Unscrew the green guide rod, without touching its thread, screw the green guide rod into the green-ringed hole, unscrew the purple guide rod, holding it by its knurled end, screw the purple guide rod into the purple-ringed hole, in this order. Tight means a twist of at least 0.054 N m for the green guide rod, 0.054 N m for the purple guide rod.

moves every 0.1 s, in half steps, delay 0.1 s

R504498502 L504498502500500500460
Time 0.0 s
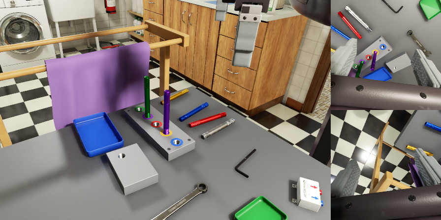C532 R544541453499600500474500403094e585429469 L537538359500600500475500403094e569422377

L494498508500514500460
L479498517500534500460
L462500529500558500473
L446502541500582500500
L436506547500594500500
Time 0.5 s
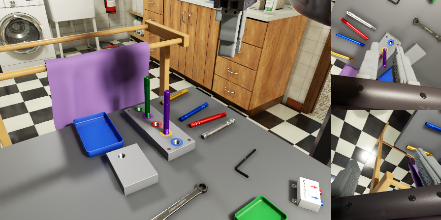C532 R545541453499600500474500403094e585429469 L530539364500600500444500417027e566423378

L436508547502598501500
L436510547501598503500
L439512546501598503500
L439516546502598501500
L439520546502598501500
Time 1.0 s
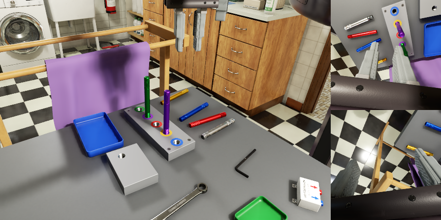C532 R545541453499600500474500403094e585429469 L512542377501600500400501497027e555429385

L439522544501598503500
L439526544501598503500
L443534542502598501500
L446544539501598503500
L462544529501586503500
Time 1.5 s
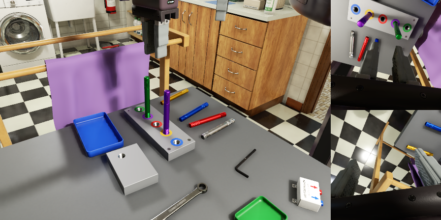C532 R545541453499600500474500403094e585429469 L495551389501600499439501579027e543440391

L479540517501564503500
L492526507501538503500
L501508503501516503500
L504500502
hold
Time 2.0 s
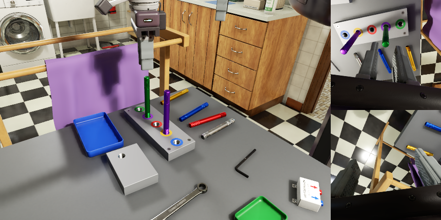C532 R545541453499600500474500403094e585429469 L490558392500600500477500597027e537449394

L502498501
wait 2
L504496502
hold
L504496502
hold
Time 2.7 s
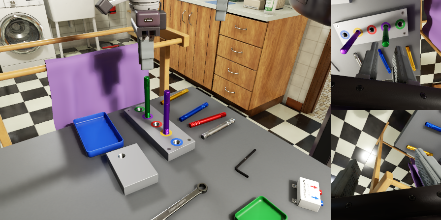C532 R545541453499600500474500403094e585429469 L490558392500600500477500597027e537449394

hold
L504510502
L504524502500502500500
L504532502
L504536502
L504534502
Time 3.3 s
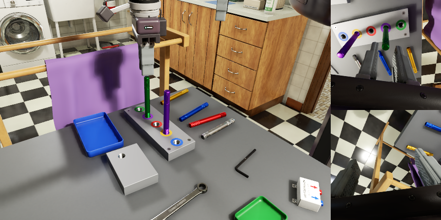C532 R545541453499600500474500403094e585429469 L491563392500600500477500597027e535452394

L502528501
L502522501
L504516502
hold
hold
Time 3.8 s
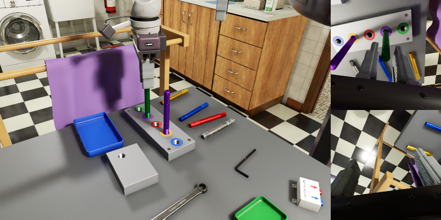C532 R545541453499600500474500403094e585429469 L491571392500600500477500597027e533458394

L502498501
hold
L502498501499500502495
hold
L504496502500500500495
hold
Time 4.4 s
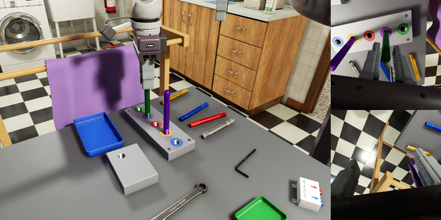C532 R545541453499600500474500403094e585429469 L491571392499600500477500597022e533458394

L502498501500500500495
hold
L502498501500500500496
hold
L501498503499492502496
L501498503499454502500
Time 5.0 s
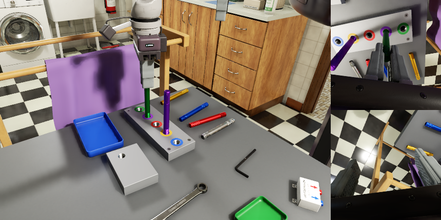C532 R545541453499600500474500403094e585429469 L491571392500600500477500597013e533458393

L502498501500412500504
L502498501500394500500
L502498501500392500500
L502498501500392500500
L502498501500390500500
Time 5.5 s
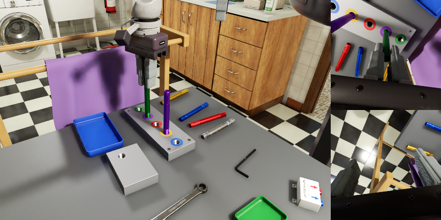C532 R545541453499600500474500403094e585429469 L491571392500600500416500554013e533458394

L502498501500390500500
L504498502500394500500
L504498502500392500500
L504498502500392500500
L504498502502390501500
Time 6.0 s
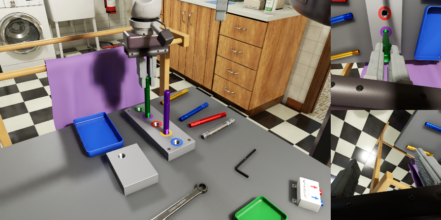C532 R544541453499600500474500403094e585429469 L490571392500600500411500455013e533458394

L504498502502392501500
L504498502500392500500
L504498502500392500500
L504498502502392501500
L504498502500392500500
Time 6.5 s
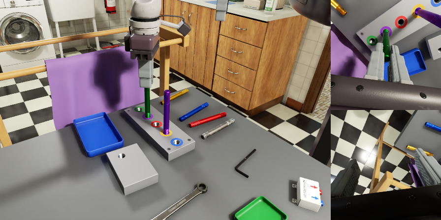C532 R545541453499600500474500403094e585429469 L490571392500600500495500400013e533458394

L504498502500390500500
L505498503502392501500
L504498502502392501500
L503498504500394500500
L503498504500392500500
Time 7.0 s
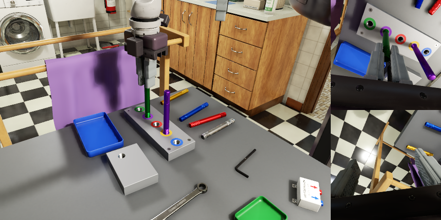C532 R544541453499600500474500403094e585429469 L490571392500600500584500446013e533458393

L503498504501390503500
L503498504499392502500
L503498504500392500500
L503498504502392501500
L503498504500392500500
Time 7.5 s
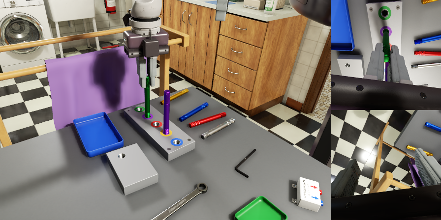C532 R545541453499600500474500403094e585429469 L491571392500600500589500545013e534458394

L501498503500392500500
L501498503501398503500
L501498503499438502500
L501498503500480500500
hold
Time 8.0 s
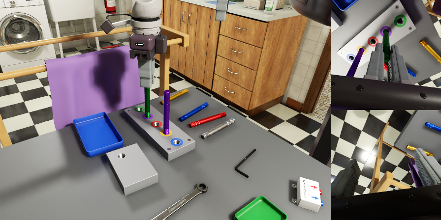C532 R545541453499600500474500403094e585429469 L491571392500600500521500598013e534458394

hold
L501498503500546500510
L501498503500592500500
L501498503499608502500
L502498501499610502500
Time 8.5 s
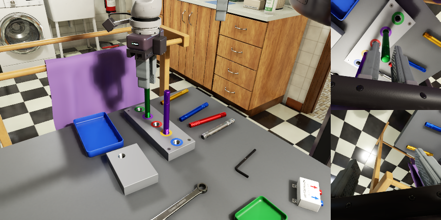C532 R545541453499600500474500403094e585429469 L490571392500600500551500586023e534458394

L503498499500608500500
L503498499500608500500
L502498501500608500500
L503498504500608500500
L504498502500608500500
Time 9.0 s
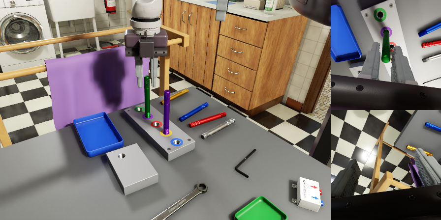C532 R545541453499600500474500403094e585429469 L490571392499600500600501499023e534458393

Re500500500 L504496502498608499500e493496501
L502496501497608501500
L502498501500608500500
L504498502500608500500
R502498501 L502498501500608500500
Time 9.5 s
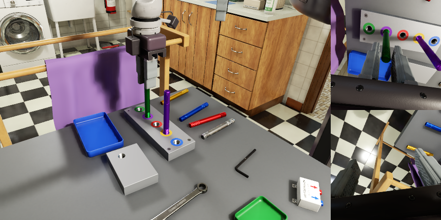C532 R545541453499600500474500403094e585429469 L490571392499600500549501413023e533457393

L502498501498606499500
L502498501497606501500
L504498502499608502500
L504496502500608500500
L502496501498608499500
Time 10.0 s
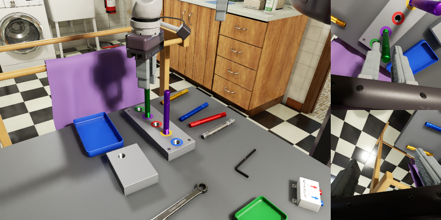C532 R544541453499600500474500403094e585429469 L490571392499600500450499413023e533457393

L502498501497600501500
L503498504500562500500
L503498504500520500500
L502498501
hold
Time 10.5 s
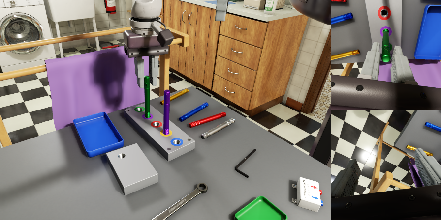C532 R544541453499600500474500403094e585429469 L490571392499600500406499465023e533458394

L502496501500500500495
hold
L502498501500500500495
hold
L502498501500500500496
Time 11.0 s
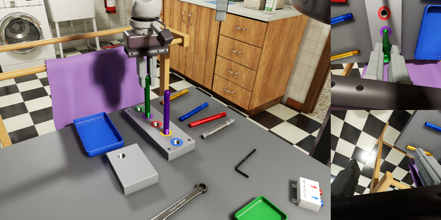C532 R545541453499600500474500403094e585429469 L490571392499600500406499466014e533458394

hold
L504498502499492502496
L504498502499454502504
L502498501500412500500
L502498501502394501500
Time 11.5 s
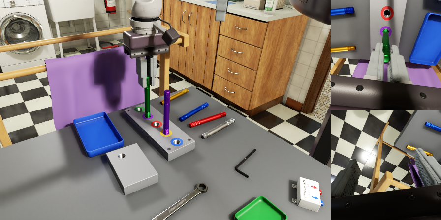C532 R544541453499600500474500403094e585429469 L490571392499600500418499443013e533457394

L504498502502394501500
L504498502500394500500
L504498502500392500500
L504498502502390501500
L504498502502392501500
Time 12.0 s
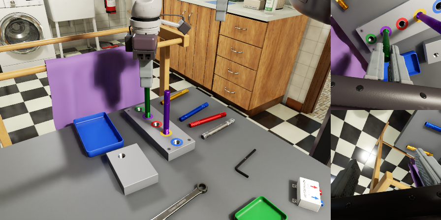C532 R544541453499600500474500403094e585429469 L490571392499600500508500400013e533458394

L504498502500394500500
L504498502500390500500
L504498502502390501500
L503498504502392501500
L503498504502392501500
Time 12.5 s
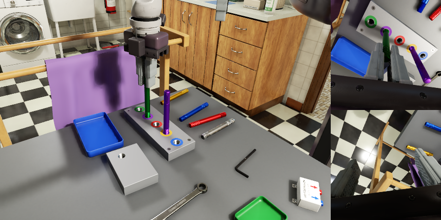C532 R544541453499600500474500403094e585429469 L490571392499600500590501456013e533458393

L503498504502392501500
L503498504502392501500
L501498503502392501500
L501498503502392501500
L501498503501392503500
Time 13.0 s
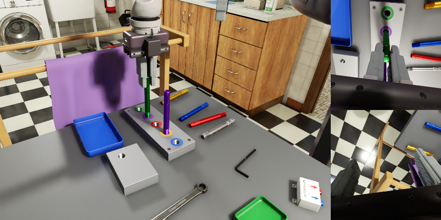C532 R545541453499600500474500403094e585429469 L491570392500600500583501555013e533458394

L501498503501392503500
L501498503502400501500
L501498503502438501500
hold
hold
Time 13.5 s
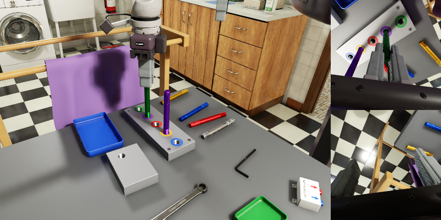C532 R545541453499600500474500403094e585429469 L491570392500600500518500598013e533458394

hold
L501498503501546503510
L501498503499592502500
L502498501500606500500
L502498501500608500500
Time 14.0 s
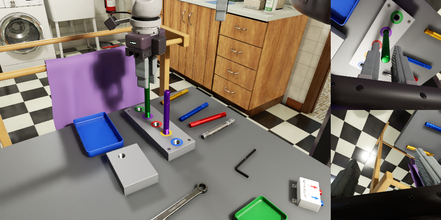C532 R544541453499600500474500403094e585429469 L490570392499600499559501581023e533458394

L502498501500610500500
L504498502500608500500
L504498500500608500500
L504496502500608500500
L502496501500608500500
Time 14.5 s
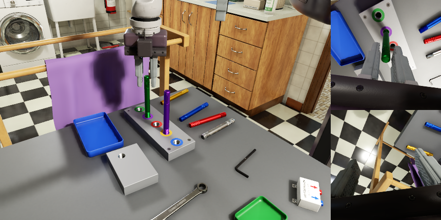C532 R544541453499600500474500403094e585429469 L490571392499600500599501489023e534458393

L502498501500608500500
L504498502498608499500
L504498502497608501500
L504498502500608500500
L502498501500608500500
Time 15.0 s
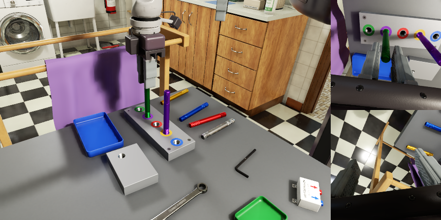C532 R544541453499600500474500403094e585429469 L491570392499600500540500408023e534458394

L502498501500606500500
L502498501498608499500
L502496501497608501500
L503496504499608502500
L503498504500608500500
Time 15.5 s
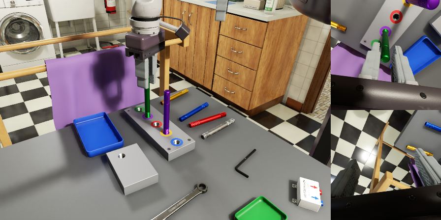C532 R544541453499600500474500403094e585429469 L490570392499600500441499419023e534458393

L502498501498606499500
L502498501497606501500
L502498501499600502500
L504496502500562500500
L504496502500522500500
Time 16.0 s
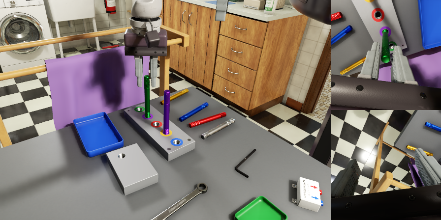C532 R544541453499600500474500403094e585429469 L490571392499600500400499503023e534458393

hold
L502498501
L502498501500498500495
hold
L502498501500500500495
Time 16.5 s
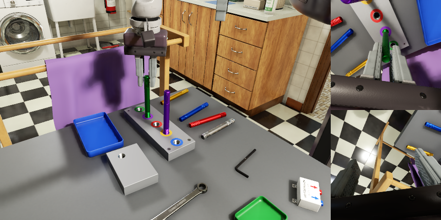C532 R544541453499600500474500403094e585429469 L490570392499600500400499506018e534458393

hold
L502498501499500502496
hold
L502498501500492500496
L502498501500454500504
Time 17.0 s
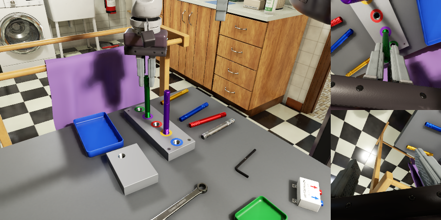C532 R545541453499600500474500403094e585429469 L490570392499600500400499506013e534458393

L504496502500412500500
L502496501500396500500
L502496501500394500500
L502496501500392500500
L502496501502392501500
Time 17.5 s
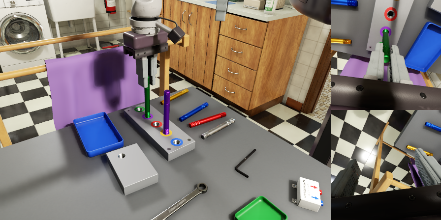C532 R544541453499600500474500403094e585429469 L490570392499600500431499427013e534458394

L502496501501394503500
L502496501500392500500
L502496501502392501500
L502496501501392503500
L502496501499392502500
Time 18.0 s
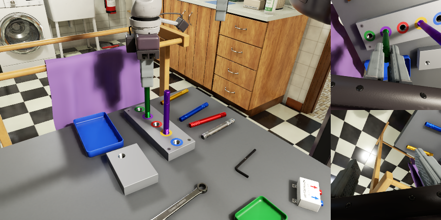C532 R544541453499600500474500403094e585429469 L490570392499600500528500404013e534458393

L502496501501392503500
L502496501502392501500
L502496501502392501500
L502496501501392503500
L502496501502392501500
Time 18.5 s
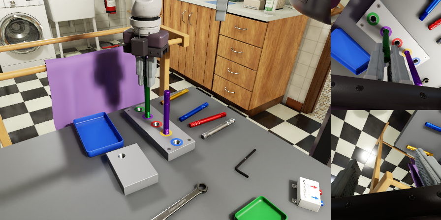C532 R544541453499600500474500403094e585429469 L490570392499600500597501475013e534458393

L502496501502390501500
L502496501501390503500
L502496501501392503500
L502496501502392501500
L504496502500392500500
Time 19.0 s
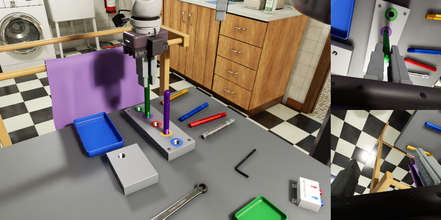C532 R544541453499600500474500403094e585429469 L490570392499600500570501572013e534458393

L503498504500398500500
L503494504499438502500
L502492501
L502494501500498500500
hold
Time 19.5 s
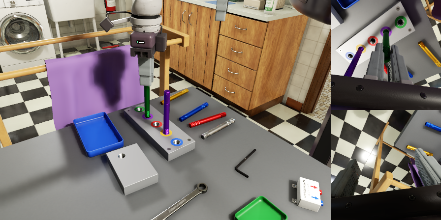C532 R544541453499600500474500403094e585429469 L490569392499600500517500598013e534457394

hold
L504488502
L503482504500502500500
L497482512500504500500
L491486520500506500500
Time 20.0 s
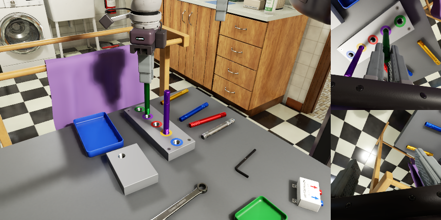C532 R544541453499600500474500403094e585429469 L490567392499600500518500598013e535456394

L482492529500508500500
L476496537500508500500
L480502533500508500500
L486508524499506502500
L494508513
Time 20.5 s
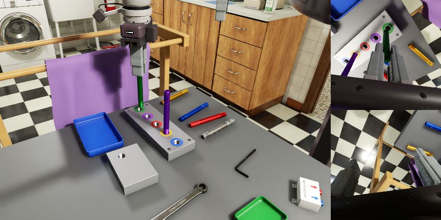C532 R544541453499600500474500403094e585429469 L485567400500600500525500597013e533458398

L500504504
hold
hold
hold
L502502501
L502504501501500498500
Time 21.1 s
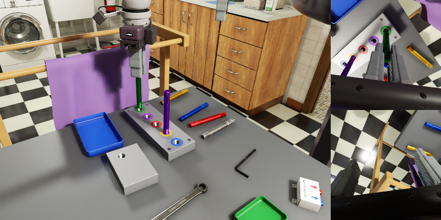C532 R545541453499600500474500403094e585429469 L484568401499600500526501597013e533460399

L502504501
L502504501
L502504501
L504504502499508502500
L504500502499548502500
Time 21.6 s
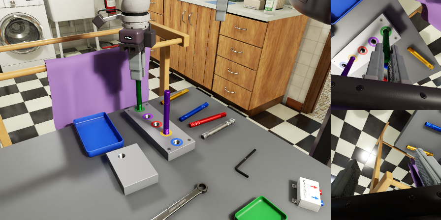C532 R544541453499600500474500403094e585429469 L484570401500600500526500597013e532462399

L502500501500588500500
L502500501500604500500
L502500501500608500500
L502500501500608500500
L502500501500610500500
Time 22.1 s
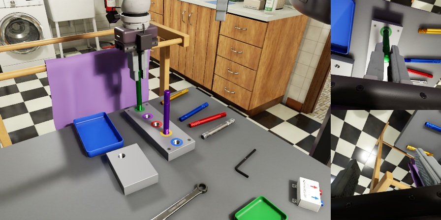C532 R545541453499600500474500403094e585429469 L484570401500600500586500552013e532462399

L502500501500608500500
L502500501500608500500
L502500501500608500500
L502500501500608500500
L502500501500606500500
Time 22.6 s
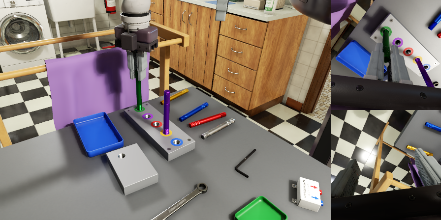C532 R545541453499600500474500403094e585429469 L484570401499600500587500451013e532462399

L502500501500608500500
L502500501500608500500
L502500501500608500500
L502500501500608500500
L502500501500608500500
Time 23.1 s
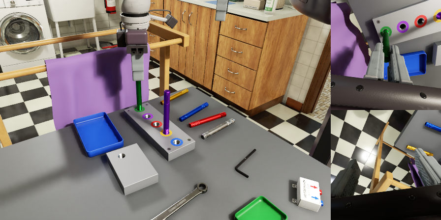C532 R545541453499600500474500403094e585429469 L484570401500600500502500400013e532462399

L502500501500610500500
L502500501499608502500
L502500501499606502500
L502500501500608500500
L502500501500608500500
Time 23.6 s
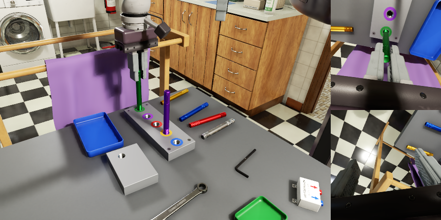C532 R545541453499600500474500403094e585429469 L484570401500600500414500448013e532462399

L502500501499608502500
L502500501499610502500
L502500501499608502500
L502500501499608502500
L502500501500610500500
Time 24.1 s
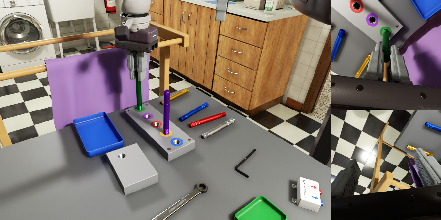C532 R545541453499600500474500403094e585429469 L484570401500600500412500548013e532462399

L502500501500610500500
L502500501499600502500
L502500501499560502500
L502500501500520500500
hold
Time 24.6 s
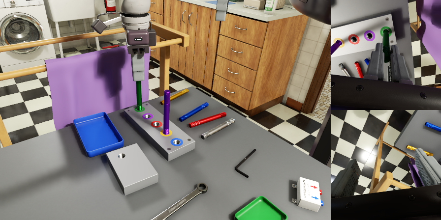C532 R545541453499600500474500403094e585429469 L484571401500600500483500598013e532462399

hold
L502500501500452500510
L502500501499406502500
L502500501499390502500
L504496502500392500500
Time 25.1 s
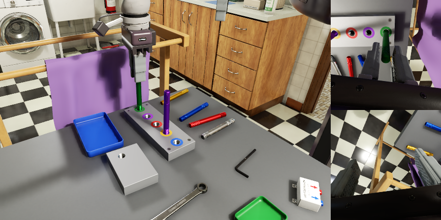C532 R544541453499600500474500403094e585429469 L484571401500600500451500587023e532463399

L504496502500390500500
L504496502500390500500
L504496502500392500500
L502498501500394500500
L502498501500392500500
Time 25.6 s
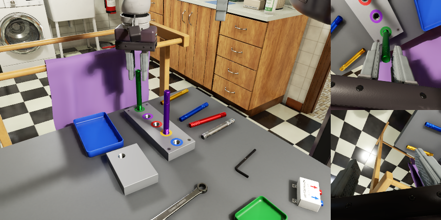C532 R545541453499600500474500403094e585429469 L484571401500600500400500501023e532462399

L502498501500390500500
L502498501500392500500
L504498502500392500500
L504496502500392500500
L502496501500392500500
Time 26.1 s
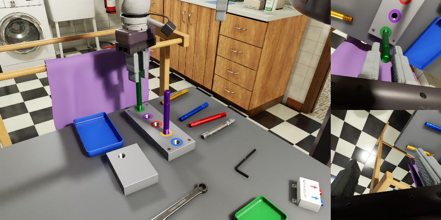C532 R544541453499600500474500403094e585429469 L484571401500600500449500414023e532462399

L502498501500392500500
L502498501500392500500
L502498501500392500500
L503498504499392502500
L503498504499392502500
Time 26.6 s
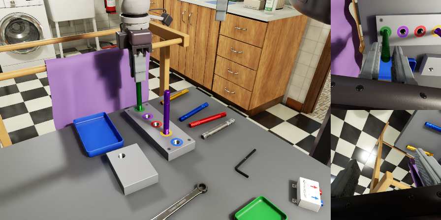C532 R544541453499600500474500403094e585429469 L484571401500600500549500413023e532463399

L502496501502392501500
L502496501502392501500
L502498501500392500500
L504498502500392500500
L504498502500392500500
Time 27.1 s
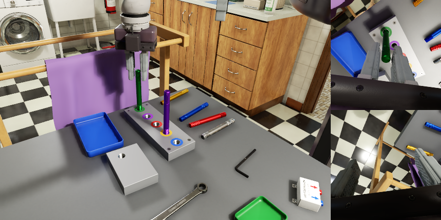C532 R544541453499600500474500403094e585429469 L484571401500600500600500498023e532462399

L502498501500390500500
L502498501500390500500
L502498501500392500500
L502498501499400502500
L504496502499438502500
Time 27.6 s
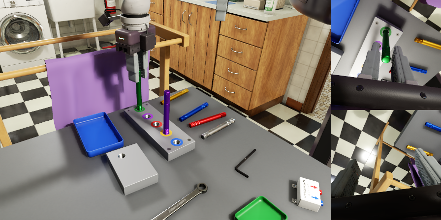C532 R544541453499600500474500403094e585429469 L484571401500600501551500586023e532463399

L504496502
hold
hold
L502498501500500500495
hold
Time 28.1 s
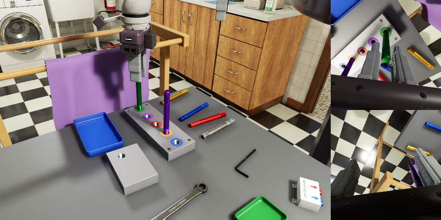C532 R544541453499600500474500403094e585429469 L484571401499600500526500597023e532462399

L504498502500500500495
hold
L502498501500500500496
hold
L504498502500526500496
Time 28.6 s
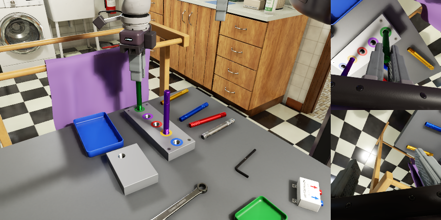C532 R544541453499600500474500403094e585429469 L484571401499600500526500597013e532462399

L504498502500570500504
L502498501500598500500
L502498501500606500500
L502498501499608502500
L502498501499608502500
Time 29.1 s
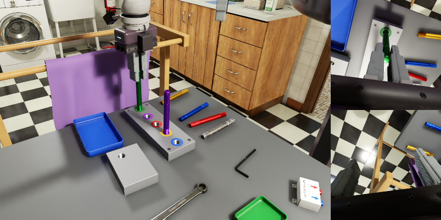C532 R544541453499600500474500403094e585429469 L484571401500600501580500560013e532463399

L502498501500608500500
L502498501499608502500
L502498501499608502500
L502498501499608502500
L502498501499606502500
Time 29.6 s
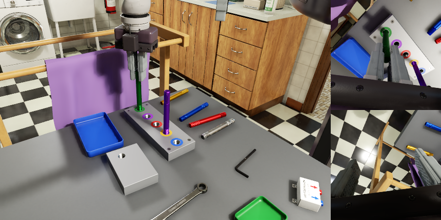C532 R545541453499600500474500403094e585429469 L484571401500600500592500460013e532463399

L502498501499610502500
L502498501499608502500
L502498501499608502500
L502498501499608502500
L502498501499608502500
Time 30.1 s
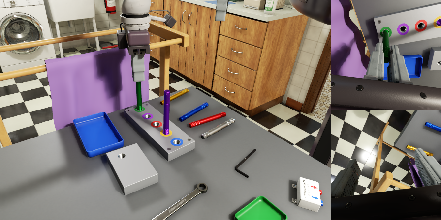C532 R544541453499600500474500403094e585429469 L484571401500600500512500401013e532463399

L502498501499608502500
L502498501500608500500
L502498501500608500500
L502498501499608502500
L502498501500608500500
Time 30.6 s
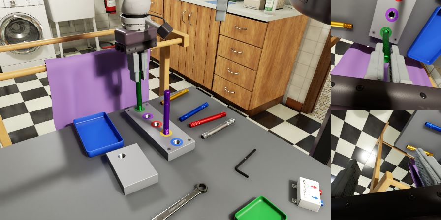C532 R545541453499600500474500403094e585429469 L484571401500600500420500440013e532463399

L501498503500606500500
L502498501500608500500
L502498501500608500500
L504498502500608500500
L504498502500610500500
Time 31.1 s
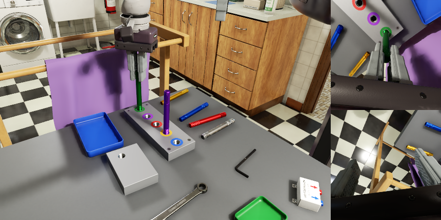C532 R545541453499600500474500403094e585429469 L484571401500600500408500538013e532463399

L504498502500610500500
L504498502500608500500
L504498502500584500500
L504498502500538500500
hold
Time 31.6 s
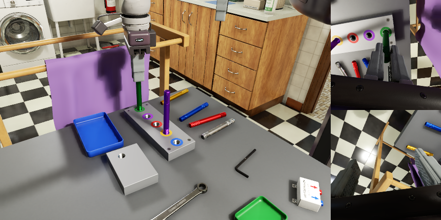C532 R544541453499600500474500403094e585429469 L484571401499600500480500598013e532463399

hold
L502498501500500500500
hold
L504498502500476500510
L504498502500432500500
L504498502500404500500
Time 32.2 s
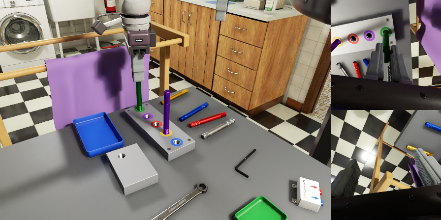C532 R544541453499600500474500403094e585429469 L484571401499600500469500595013e532463399

L504498502500396500500
L502498501500396500500
L502498501500396500500
L501498503500394500500
L503498504500394500500
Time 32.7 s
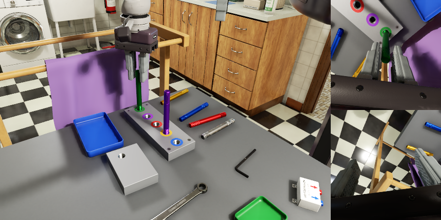C532 R544541453499600500474500403094e585429469 L484571401499600500403499525023e532463399

L504498502500396500500
L502496501500396500500
L502496501500394500500
L504498502500396500500
L504498502500396500500
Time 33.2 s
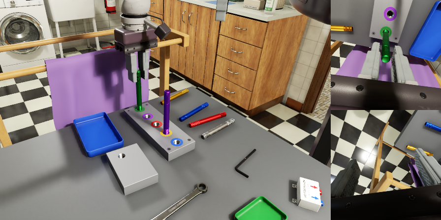C532 R544541453499600500474500403094e585429469 L484571401500600500427500431023e532463399

L502498501500396500500
L502498501500420500500
L502498501500462500500
hold
hold
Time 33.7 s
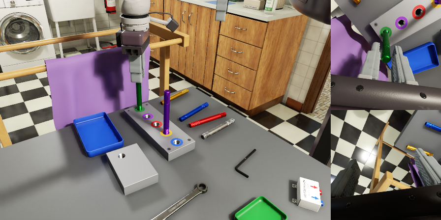C532 R544541453499600500474500403094e585429469 L484571401500600500487500401023e532463399

L504498502500502500495
hold
L504496502500500500495
L502496501500500500495
L502498501499500502495
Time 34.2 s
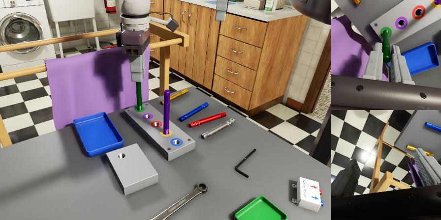C532 R544541453499600500474500403094e585429469 L484571401500600500486500401014e532463399

L502498501499500502496
hold
L502498501500500500496
L502498501500508500500
L502498501500542500504
L502498501500578500500
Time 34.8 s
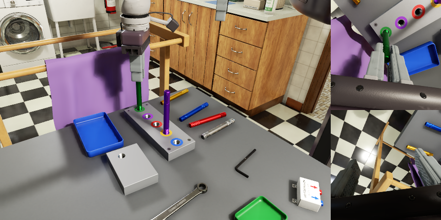C532 R544541453499600500474500403094e585429469 L484571401500600500484500401013e532463399

L502498501500596500500
L504498502500598500500
L504498502500596500500
L502498501500598500500
L502498501500598500500
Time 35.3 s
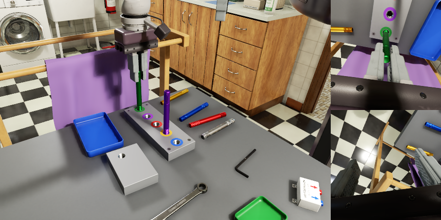C532 R544541453499600500474500403094e585429469 L484571401500600500415500448013e532463399

L504498502500598500500
L502498501500600500500
L502498501500598500500
L504498502500598500500
L502498501500598500500
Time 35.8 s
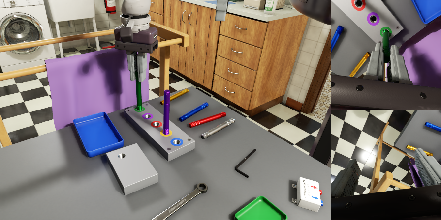C532 R545541453499600500474500403094e585429469 L484571401500600500408500539013e532463399

L502498501500598500500
L504498502500590500500
L504498502500556500500
L502498501500518500500
L502498501500504500500
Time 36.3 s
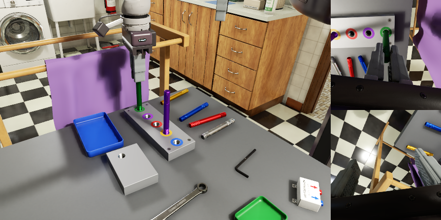C532 R544541453499600500474500403094e585429469 L484571401500600500464500593013e532463399

hold
L504498502500500500513
hold
hold
hold
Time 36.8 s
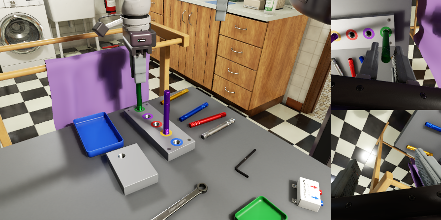C532 R544541453499600500474500403094e585429469 L484571401500600500465500594026e532463399

L502496501
L502484501
L502470501500504500500
L504460502500522500500
L504452500500536500500
L512458488500524500500
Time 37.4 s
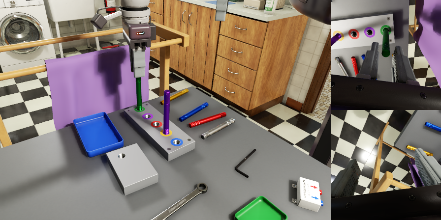C532 R544541453499600500474500403094e585429469 L484566401499600500473500596026e534459399

L521466474500504500500
L533478458500490500500
L541488446500486500500
L546494440498484499500
L545496442498484499500
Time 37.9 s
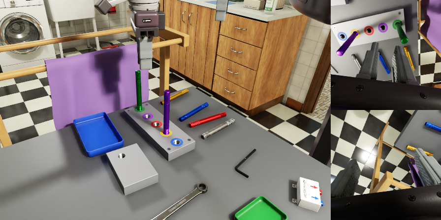C532 R544541453499600500474500403094e585429469 L490558392499600501477499597026e539450393

Re500500500 L545498442498482499500e511480463
L544500443500482500500
L537504453500486500500
L526510468498490499500
L514522484
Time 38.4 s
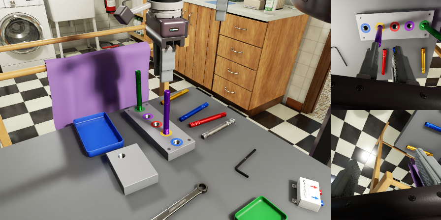C532 R544541453499600500474500403094e585429469 L502559376499600501462499593026e543445384

L506534496
L504538502
L502536501
L502530501
L504522502
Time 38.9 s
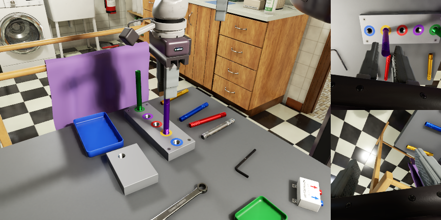C532 R544541453499600500474500403094e585429469 L503568374499600500460500592026e540451382

hold
L502500501
hold
hold
L504498502500500500495
hold
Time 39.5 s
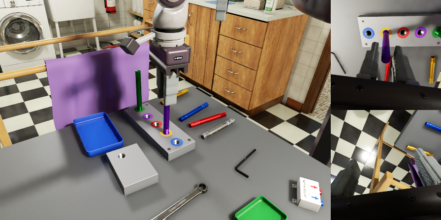C532 R544541453499600500474500403094e585429469 L503571374499600500460500592026e538454382

L504498502500500500495
hold
L501496503500500500495
hold
L502496501500500500496
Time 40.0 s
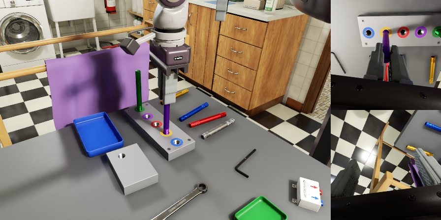C532 R544541453499600500474500403094e585429469 L503571374500600500460500592013e538454382

hold
L502496501500492500496
L502496501500454500500
L502496501500412500504
L502496501500392500500
L502496501499392502500
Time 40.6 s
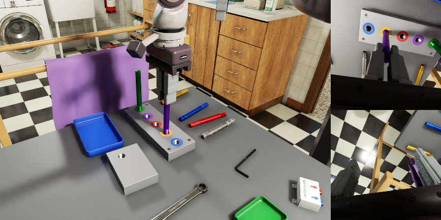C532 R544541453499600500474500403094e585429469 L503571374500600500431500572013e538454382

L502496501499392502500
L502496501500392500500
L502496501500392500500
L502496501499394502500
L502496501499394502500
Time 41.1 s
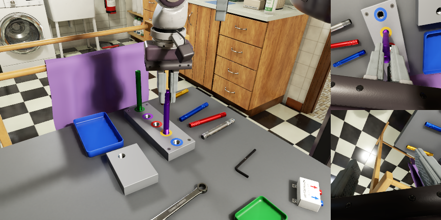C532 R544541453499600500474500403094e585429469 L503571374500600500403500476013e538454382

L502496501500392500500
L502496501500390500500
L502496501500390500500
L502496501500392500500
L502496501499392502500
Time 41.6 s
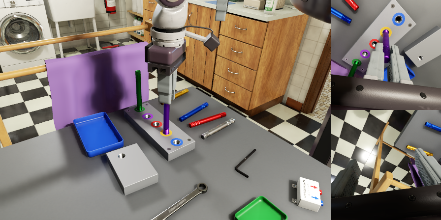C532 R544541453499600500474500403094e585429469 L503571374500600500472500404013e539454382

L502496501499394502500
L502496501500392500500
L502496501500392500500
L502496501499390502500
L502496501499392502500
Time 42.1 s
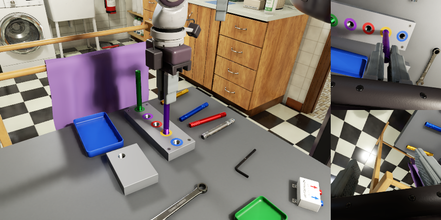C532 R544541453499600500474500403094e585429469 L503571374500600500569500428013e539454382

L502496501500392500500
L502496501499392502500
L502496501499392502500
L502496501500390500500
L502496501500392500500
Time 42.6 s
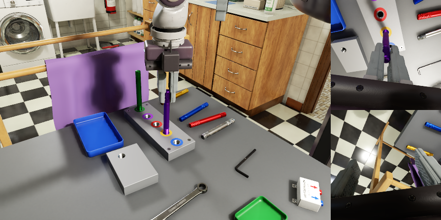C532 R544541453499600500474500403094e585429469 L503571374500600500597500524013e539454382

L502496501500392500500
L502496501500392500500
L502496501500392500500
L502496501500398500500
L502496501500438500500
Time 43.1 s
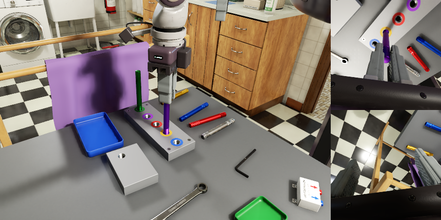C532 R544541453499600500474500403094e585429469 L503571374500600500528500596013e539454382

hold
L502496501500498500500
hold
L502496501500508500510
L502496501500546500500
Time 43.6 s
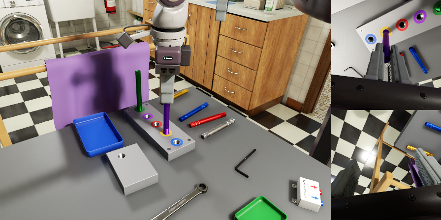C532 R544541453499600500474500403094e585429469 L503571374500600500501500600013e539454382

L502496501500588500500
L504498502500604500500
L503498504500606500500
L503498504500606500500
L504498502500608500500
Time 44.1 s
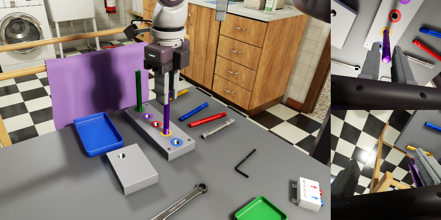C532 R544541453499600500474500403094e585429469 L503571374500600500570500571023e539454382

L504498502500608500500
L504498502500608500500
L502498501500606500500
L502498501500608500500
L502498501500608500500
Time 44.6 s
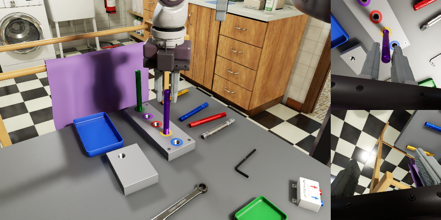C532 R544541453499600500474500403094e585429469 L503571374500600500597500476023e539454382

L504498502500606500500
L504498502500606500500
L502496501500608500500
L502496501500608500500
L502498501500608500500
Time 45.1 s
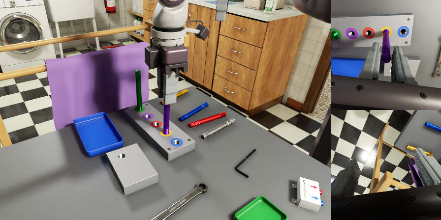C532 R544541453499600500474500403094e585429469 L503571374500600500528500404023e539454382

L504498502500608500500
L504498502500608500500
L502498501499608502500
L502498501499600502500
L504496502500562500500
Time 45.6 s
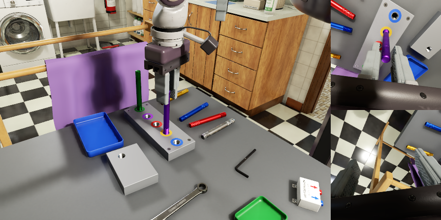C532 R544541453499600500474500403094e585429469 L503571374499600500432500427023e539454382

hold
L502498501
hold
L502498501500500500495
hold
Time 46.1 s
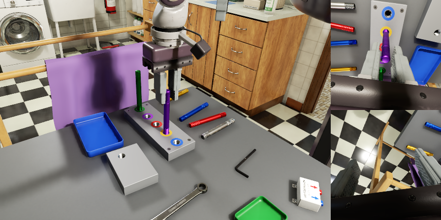C532 R544541453499600500474500403094e585429469 L503571374500600500414500448023e539454381

L504498502499500502495
hold
L502498501500500500496
hold
L502498501500492500496
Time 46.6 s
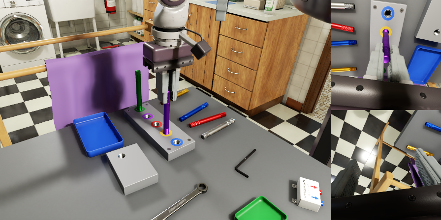C532 R544541453499600500474500403094e585429469 L503571374499600500414500449013e539454382

L502498501500454500504
L502498501500412500500
L502496501500394500500
L502496501500392500500
L502496501500392500500
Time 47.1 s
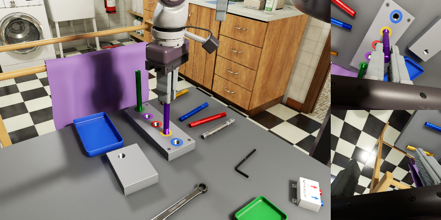C532 R544541453499600500474500403094e585429469 L503571374499600500455500411013e539454382

L502496501500392500500
L501496503500392500500
L501496503500394500500
L502496501502392501500
L502496501502392501500
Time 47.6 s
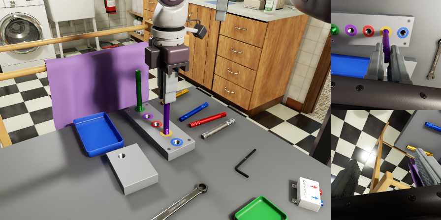C532 R545541453499600500474500403094e585429469 L503571374500600499555500416013e539454382

L501496503500392500500
L501498503502392501500
L502498501502392501500
L502498501500394500500
L501498503500392500500
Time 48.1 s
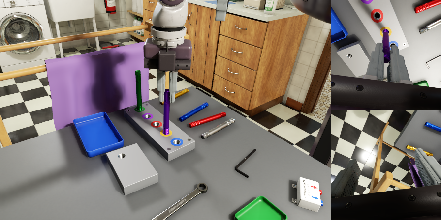C532 R545541453499600500474500403094e585429469 L503571374500600500600500505013e539454382

L502496501499392502500
L502496501499392502500
L502498501500390500500
L501498503499392502500
L502498501499400502500
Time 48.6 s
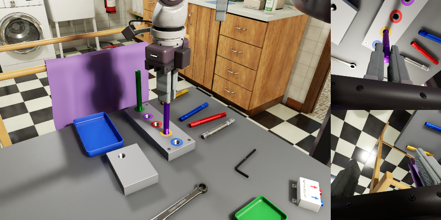C532 R544541453499600500474500403094e585429469 L503571374500600500546500589013e539454382

L502498501500436500500
hold
L502498501499498502500
hold
hold
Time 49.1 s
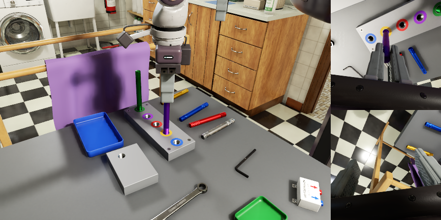C532 R544541453499600500474500403094e585429469 L503571374500600500499500600013e539454382

L502498501500546500510
L502498501499594502500
L504498502499610502500
L503498504500608500500
L501498503500608500500
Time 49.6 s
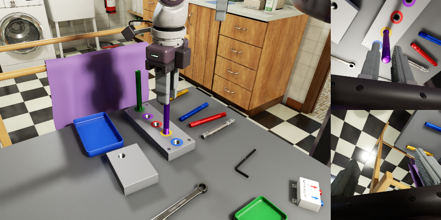C532 R544541453499600500474500403094e585429469 L503571374499600500561500579023e539454382

L502498501500608500500
L502498501500608500500
L504498502500608500500
L504496502500608500500
L502496501500608500500
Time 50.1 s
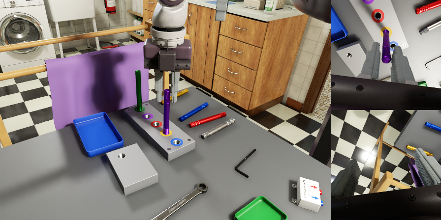C532 R544541453499600500474500403094e585429469 L503571374500600500599500487023e539454382

L502498501500608500500
L504498502500606500500
L504498502500608500500
L502498501500610500500
L502498501500608500500
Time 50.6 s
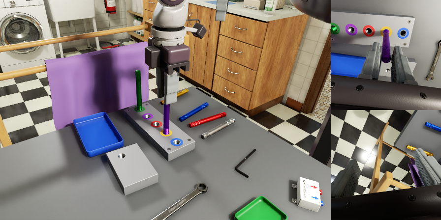C532 R544541453499600500474500403094e585429469 L503571374499600500538500408023e539454382

L502498501500608500500
L504498502500606500500
L504496502499608502500
L502496501499610502500
L502498501498606499500
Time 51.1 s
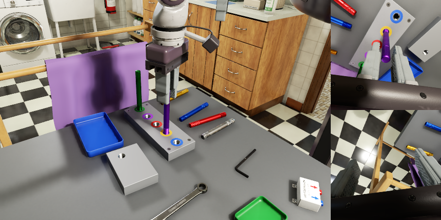C532 R544541453499600500474500403094e585429469 L503571374499600500439500420023e539454382

L502498501498608499500
L504498502500602500500
L504498502500564500500
hold
hold
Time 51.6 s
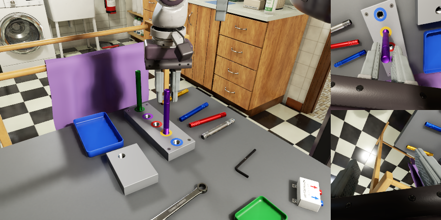C532 R544541453499600500474500403094e585429469 L503571374500600500401500488023e539454382

hold
hold
L502498501500500500495
hold
L504498502499500502495
hold
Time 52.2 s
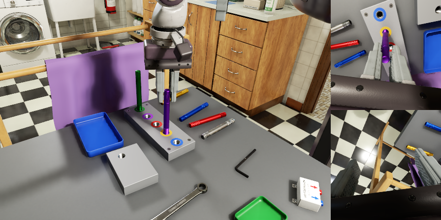C532 R544541453499600500474500403094e585429469 L503571374500600500401500488014e539454382

L501496503500500500496
hold
L501496503500492500496
L501496503500454500504
L501496503500414500500
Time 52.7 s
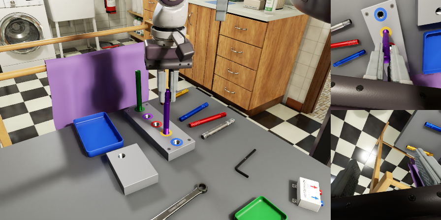C532 R544541453499600500474500403094e585429469 L503571374500600500402500481013e539454382

L501496503500396500500
L502496501500392500500
L502496501500390500500
L501494503499392502500
L501494503499392502500
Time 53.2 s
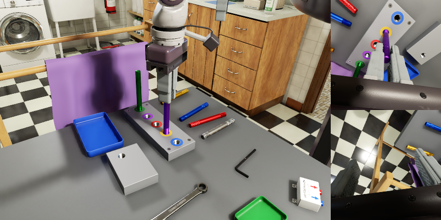C532 R544541453499600500474500403094e585429469 L503571374500600500464500407013e539454382

L501494503502392501500
L501494503501392503500
L501494503499392502500
L500494500500392500500
L502494501499392502500
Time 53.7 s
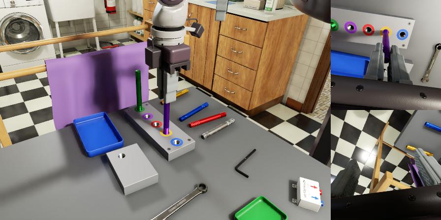C532 R544541453499600500474500403094e585429469 L503571374500600500562500422013e539454382

L502494501499392502500
L502494501499392502500
L502494501499392502500
L502494501499392502500
L502494501499394502500
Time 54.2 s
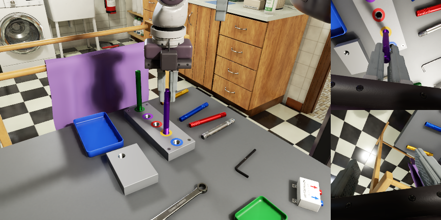C532 R544541453499600500474500403094e585429469 L503571374500600500599500515013e539454382

L502494501499394502500
L502494501500392500500
L502496501500392500500
L504500502499392502500
L504498502499402502500
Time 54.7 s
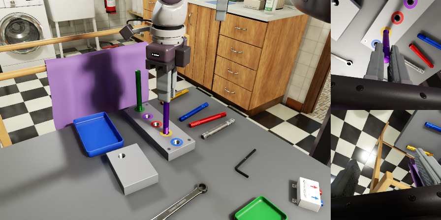C532 R545541453499600500474500403094e585429469 L503570374500600500537500593013e539454382

L504494502500440500500
L504492502500478500500
hold
hold
hold
L501490503
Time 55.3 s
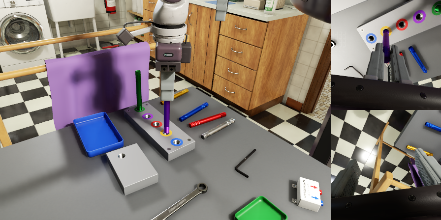C532 R545541453499600500474500403094e585429469 L503569374499600500500500600013e540453382

L500482504500502500500
L494482513500504500500
L486486524500508500500
L477492540500512500500
L467496551500514500500
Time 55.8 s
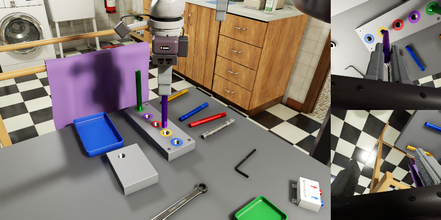C532 R545541453499600500474500403094e585429469 L501566376499600500504500600013e540451384

L464498554500516500500
L466498555500514500500
L475504544502510501500
L484508530501508503500
L492506516
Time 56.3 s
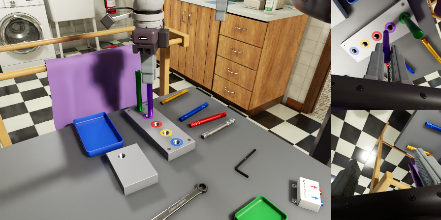C532 R544541453499600500474500403094e585429469 L492567390500600500517500599013e536455392

L499504506500502500500
hold
hold
hold
L504502502
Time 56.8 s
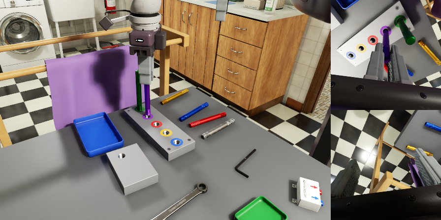C532 R544541453499600500474500403094e585429469 L490568392500600500519500598013e535457394

L504504500
L503504499
L502504501
L504504502
L504504502499508502500
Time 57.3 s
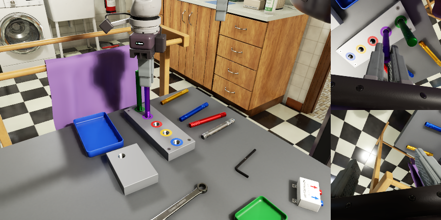C532 R544541453499600500474500403094e585429469 L490570392500600500519500598013e535458394

L504500502499546502500
L504500502500588500500
L504500502500604500500
L504500502500608500500
L502500501500608500500
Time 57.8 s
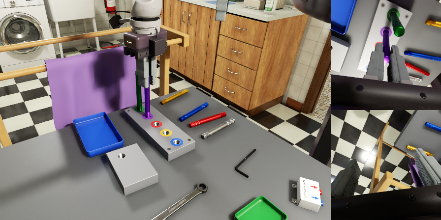C532 R544541453499600500474500403094e585429469 L490571392499600500576501565013e535459394

L502500501500606500500
L504500502500608500500
L504500502500610500500
L502500501500608500500
L502500501500606500500
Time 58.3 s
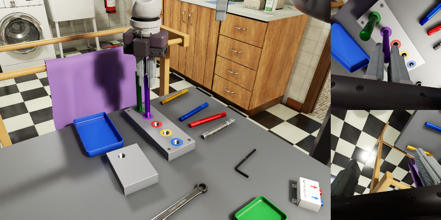C532 R544541453499600500474500403094e585429469 L490571392499600500595501468013e535459394

L502500501497608501500
L502500501499610502500
L502500501500608500500
L502500501497608501500
L502500501497608501500
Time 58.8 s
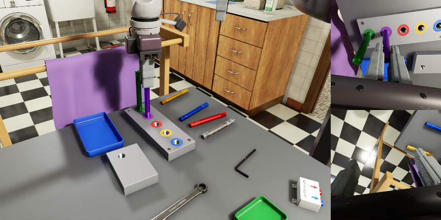C532 R544541453499600500474500403094e585429469 L490571392499600500519500402013e534459393

L502500501500608500500
L502500501500608500500
L504500502497608501500
L504500502497608501500
L502500501500608500500
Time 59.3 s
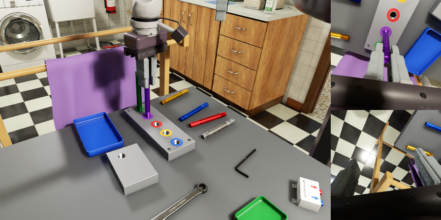C532 R544541453499600500474500403094e585429469 L490571392499600500425499434013e535459393

L502500501500608500500
L504500502497608501500
L504500502497610501500
L502500501499610502500
L502500501499608502500
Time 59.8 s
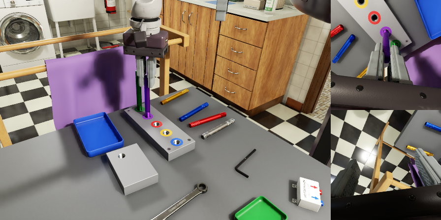C532 R544541453499600500474500403094e585429469 L490571392499600500406499533013e534459393

L503500504497606501500
L504500502497606501500
L504500502499600502500
L504500502500562500500
L502500501500520500500
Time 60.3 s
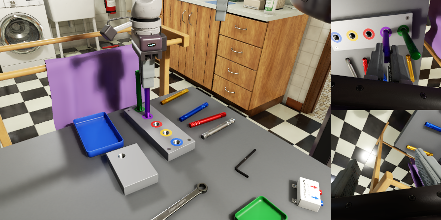C532 R544541453499600500474500403094e585429469 L490571392499600500473500596013e534459394

hold
hold
L504500502499454502510
L504500502500406500500
L502498501500390500500
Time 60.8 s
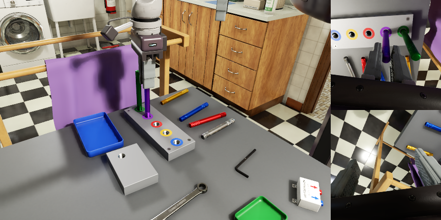C532 R544541453499600500474500403094e585429469 L491571392499600500454500589023e534459394

L502496501499390502500
L503496504499390502500
L503494504502392501500
L502496501502392501500
L503498499500392500500
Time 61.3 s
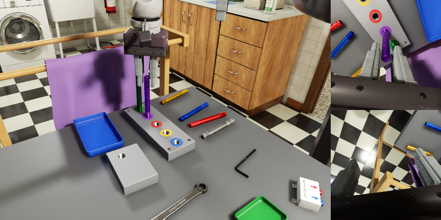C532 R545541453499600500474500403094e585429469 L490571392499600500400499504023e535459394

L502498501500392500500
L501498503500392500500
L504498502500394500500
L504498502502392501500
L504498502502392501500
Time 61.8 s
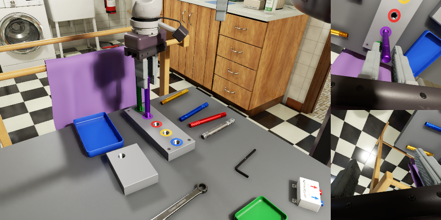C532 R544541453499600500474500403094e585429469 L490571392499600499446499416023e535459394

L504498502500392500500
L502498501500392500500
L502498501502392501500
L502496501502392501500
L502496501500390500500
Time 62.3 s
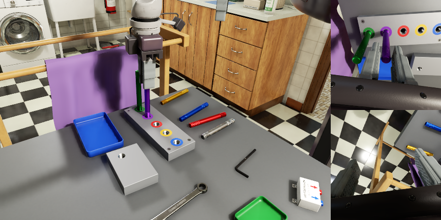C532 R544541453499600500474500403094e585429469 L490571392499600500546500411023e535459394

L504498502500392500500
L504498502502394501500
L502498501502392501500
L502498501500392500500
L504498502500392500500
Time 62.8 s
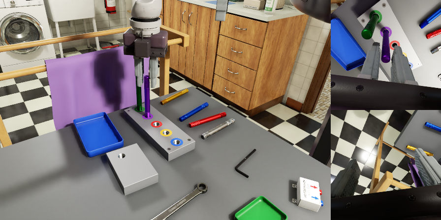C532 R544541453499600500474500403094e585429469 L490571392499600500600501496023e535459393

L503496504499394502500
L501496503499392502500
L502498501500392500500
L504498500500392500500
L502498501500400500500
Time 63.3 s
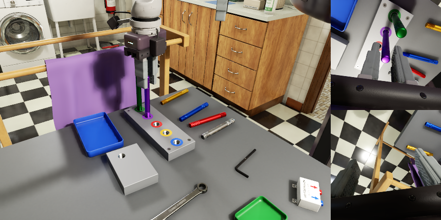C532 R544541453499600500474500403094e585429469 L490571392499600500554501584023e535459394

L502498501500438500500
L504498502499480502500
hold
hold
hold
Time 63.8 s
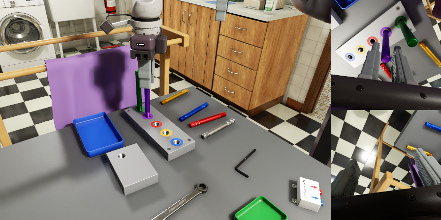C532 R545541453499600500474500403094e585429469 L491571392499600500519501598023e535459394

L502498501
L502498501500500500495
hold
L502498501500500500495
L504498502500500500495
L504498502500500500495
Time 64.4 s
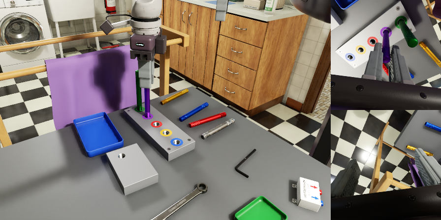C532 R544541453499600500474500403094e585429469 L490571392499600500519501598014e535459394

L504498502500500500496
hold
L504498502500500500496
L504498502500526500504
L504498502500570500500
L504498502500598500500
L504498502500606500500
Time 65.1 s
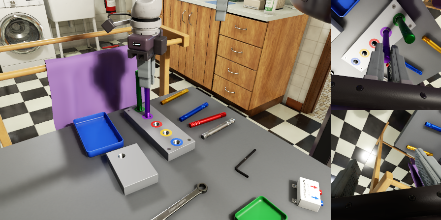C532 R544541453499600500474500403094e585429469 L490571392499600500543500590013e535459394

L502498501500608500500
L502498501498608499500
L504498502497608501500
L502498501499606502500
L502498501500608500500
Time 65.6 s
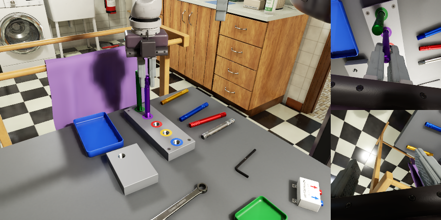C532 R544541453499600500474500403094e585429469 L490571392499600500600501509013e535459393

L502498501497608501500
L504498502497608501500
L502498501500608500500
L502498501500610500500
L502498501499610502500
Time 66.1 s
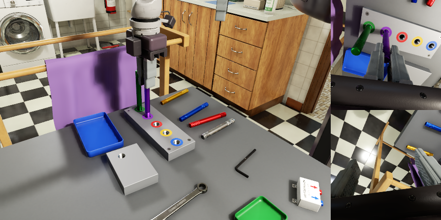C532 R544541453499600500474500403094e585429469 L490571392499600500558501418013e535459393

L502498501499608502500
L502498501499608502500
L502498501499608502500
L501498503499608502500
L501498503499608502500
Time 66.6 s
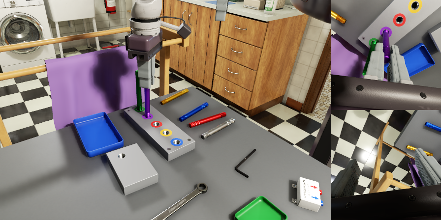C532 R544541453499600500474500403094e585429469 L491571392499600500458500409013e535459393

L502498501499608502500
L502498501499608502500
L501498503497608501500
L502498501497608501500
L504498502500610500500
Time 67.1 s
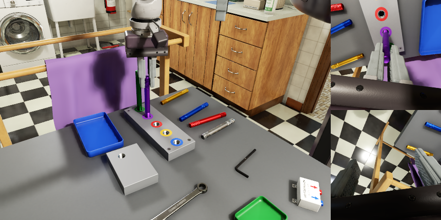C532 R544541453499600500474500403094e585429469 L490571392499600500400499490013e535459394

L504498502500608500500
L504498502499608502500
L504498502500608500500
L502498501498606499500
L504498502499582502500
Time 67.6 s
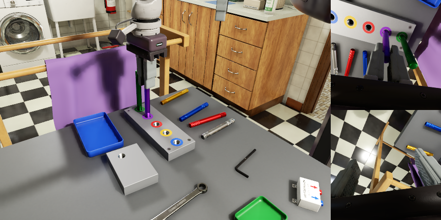C532 R544541453499600500474500403094e585429469 L490571392499600500442499582013e535459393

L504498502499540502500
hold
hold
L502496501500454500510
L502496501500410500500
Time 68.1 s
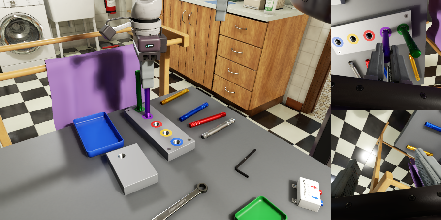C532 R544541453499600500474500403094e585429469 L490571392499600500477500597013e535459393

L502498501500396500500
L503498504500396500500
L501498503500394500500
L502498501500394500500
L502498501500394500500
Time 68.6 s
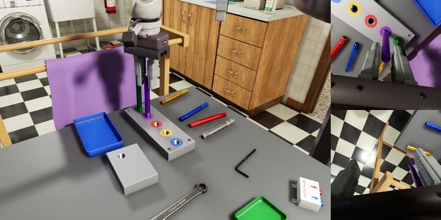C532 R544541453499600500474500403094e585429469 L490571392499600500408499538023e534459394

L502496501500396500500
L504496502500396500500
L504498502500394500500
L502498501500396500500
L502498501500396500500
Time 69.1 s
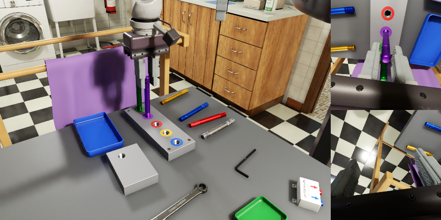C532 R544541453499600500474500403094e585429469 L490571392499600500419499441023e535459394

L502498501500394500500
L504498502500402500500
L504496502500440500500
L502496501500482500500
L502498501
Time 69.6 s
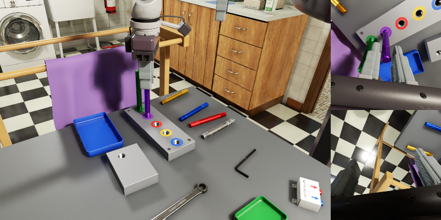C532 R544541453499600500474500403094e585429469 L490571392499600500492500400023e535459394

hold
hold
hold
L504498502500500500495
hold
L502496501500500500495
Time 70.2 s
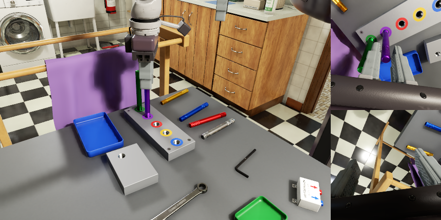C532 R544541453499600500474500403094e585429469 L490571392500600500493500400018e534459394

hold
L501496503499500502496
hold
L502496501500522500496
L502496501500562500504
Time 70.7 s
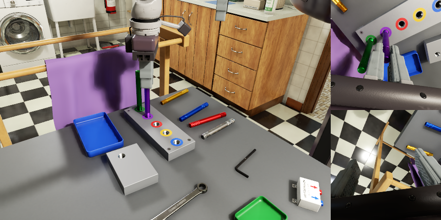C532 R544541453499600500474500403094e585429469 L491571392499600500493500400013e534459394

L502496501500590500500
L501496503500596500500
L501498503500596500500
L502498501500596500500
L502498501500596500500
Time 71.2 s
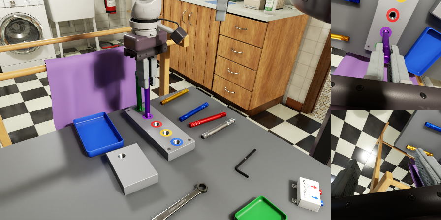C532 R545541453499600500474500403094e585429469 L490571392500600500424500435013e534459394

L503498504499598502500
L503498504499600502500
L502498501500598500500
L502498501500596500500
L504498502499596502500
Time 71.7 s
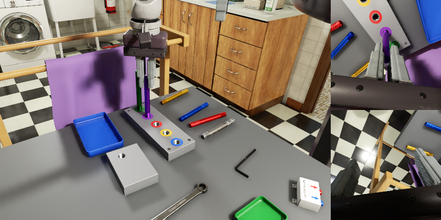C532 R544541453499600500474500403094e585429469 L490571392500600500403500523013e534459393

L504498502499598502500
L502498501500598500500
L502498501500576500500
L502498501500536500500
Le496494500
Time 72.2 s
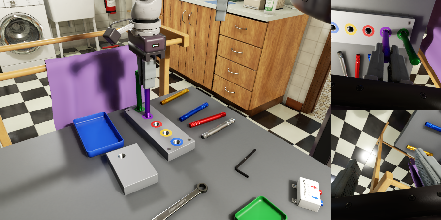C532 R544541453499600500474500403094e585429469 L490571392499600500454500589013e534459393

hold
hold
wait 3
L503498504
hold
L504498502500502500500
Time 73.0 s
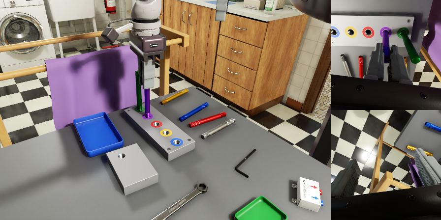C532 R544541453499600500474500403094e585429469 L490571392499600500457500590013e534459393

hold
hold
L504498502500500500513
hold
hold
hold
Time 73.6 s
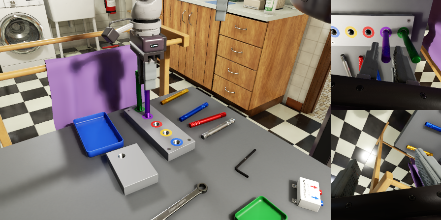C532 R544541453499600500474500403094e585429469 L491571392499600500457500590026e534459393

L503490504
L504478502
L502460501
L502444501
L510432502
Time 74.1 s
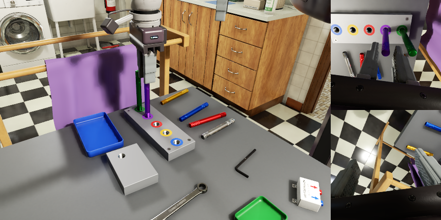C532 R544541453499600500474500403094e585429469 L491565392499600500457499590026e535456394

L521424503
L534424503
L545432503
L549444503
L545462503
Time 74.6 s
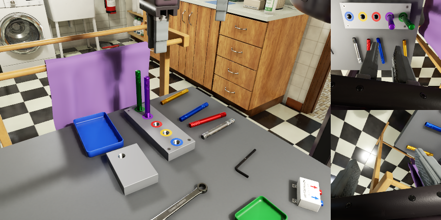C532 R545541453500600500474500403094e585429469 L498546392499600500457499590026e545439394

L530480503
L513492501
hold
L502498501
hold
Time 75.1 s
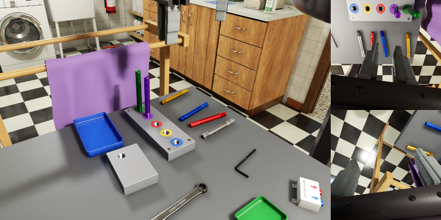C532 R544541453499600500474500403094e585429469 L503543392499600500457500590026e550434394

hold
hold
hold
hold
hold
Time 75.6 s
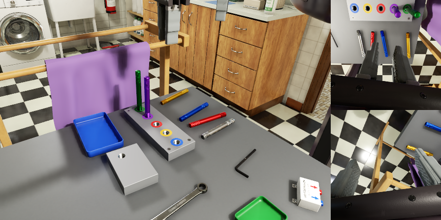C532 R545541453499600500474500403094e585429469 L503543392499600500457500590026e550434394

hold
hold
hold
hold
hold
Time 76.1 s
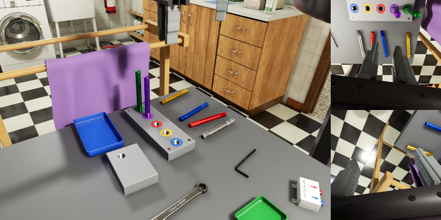C532 R544541453499600500474500403094e585429469 L503543392500600500457500590026e550434394

done
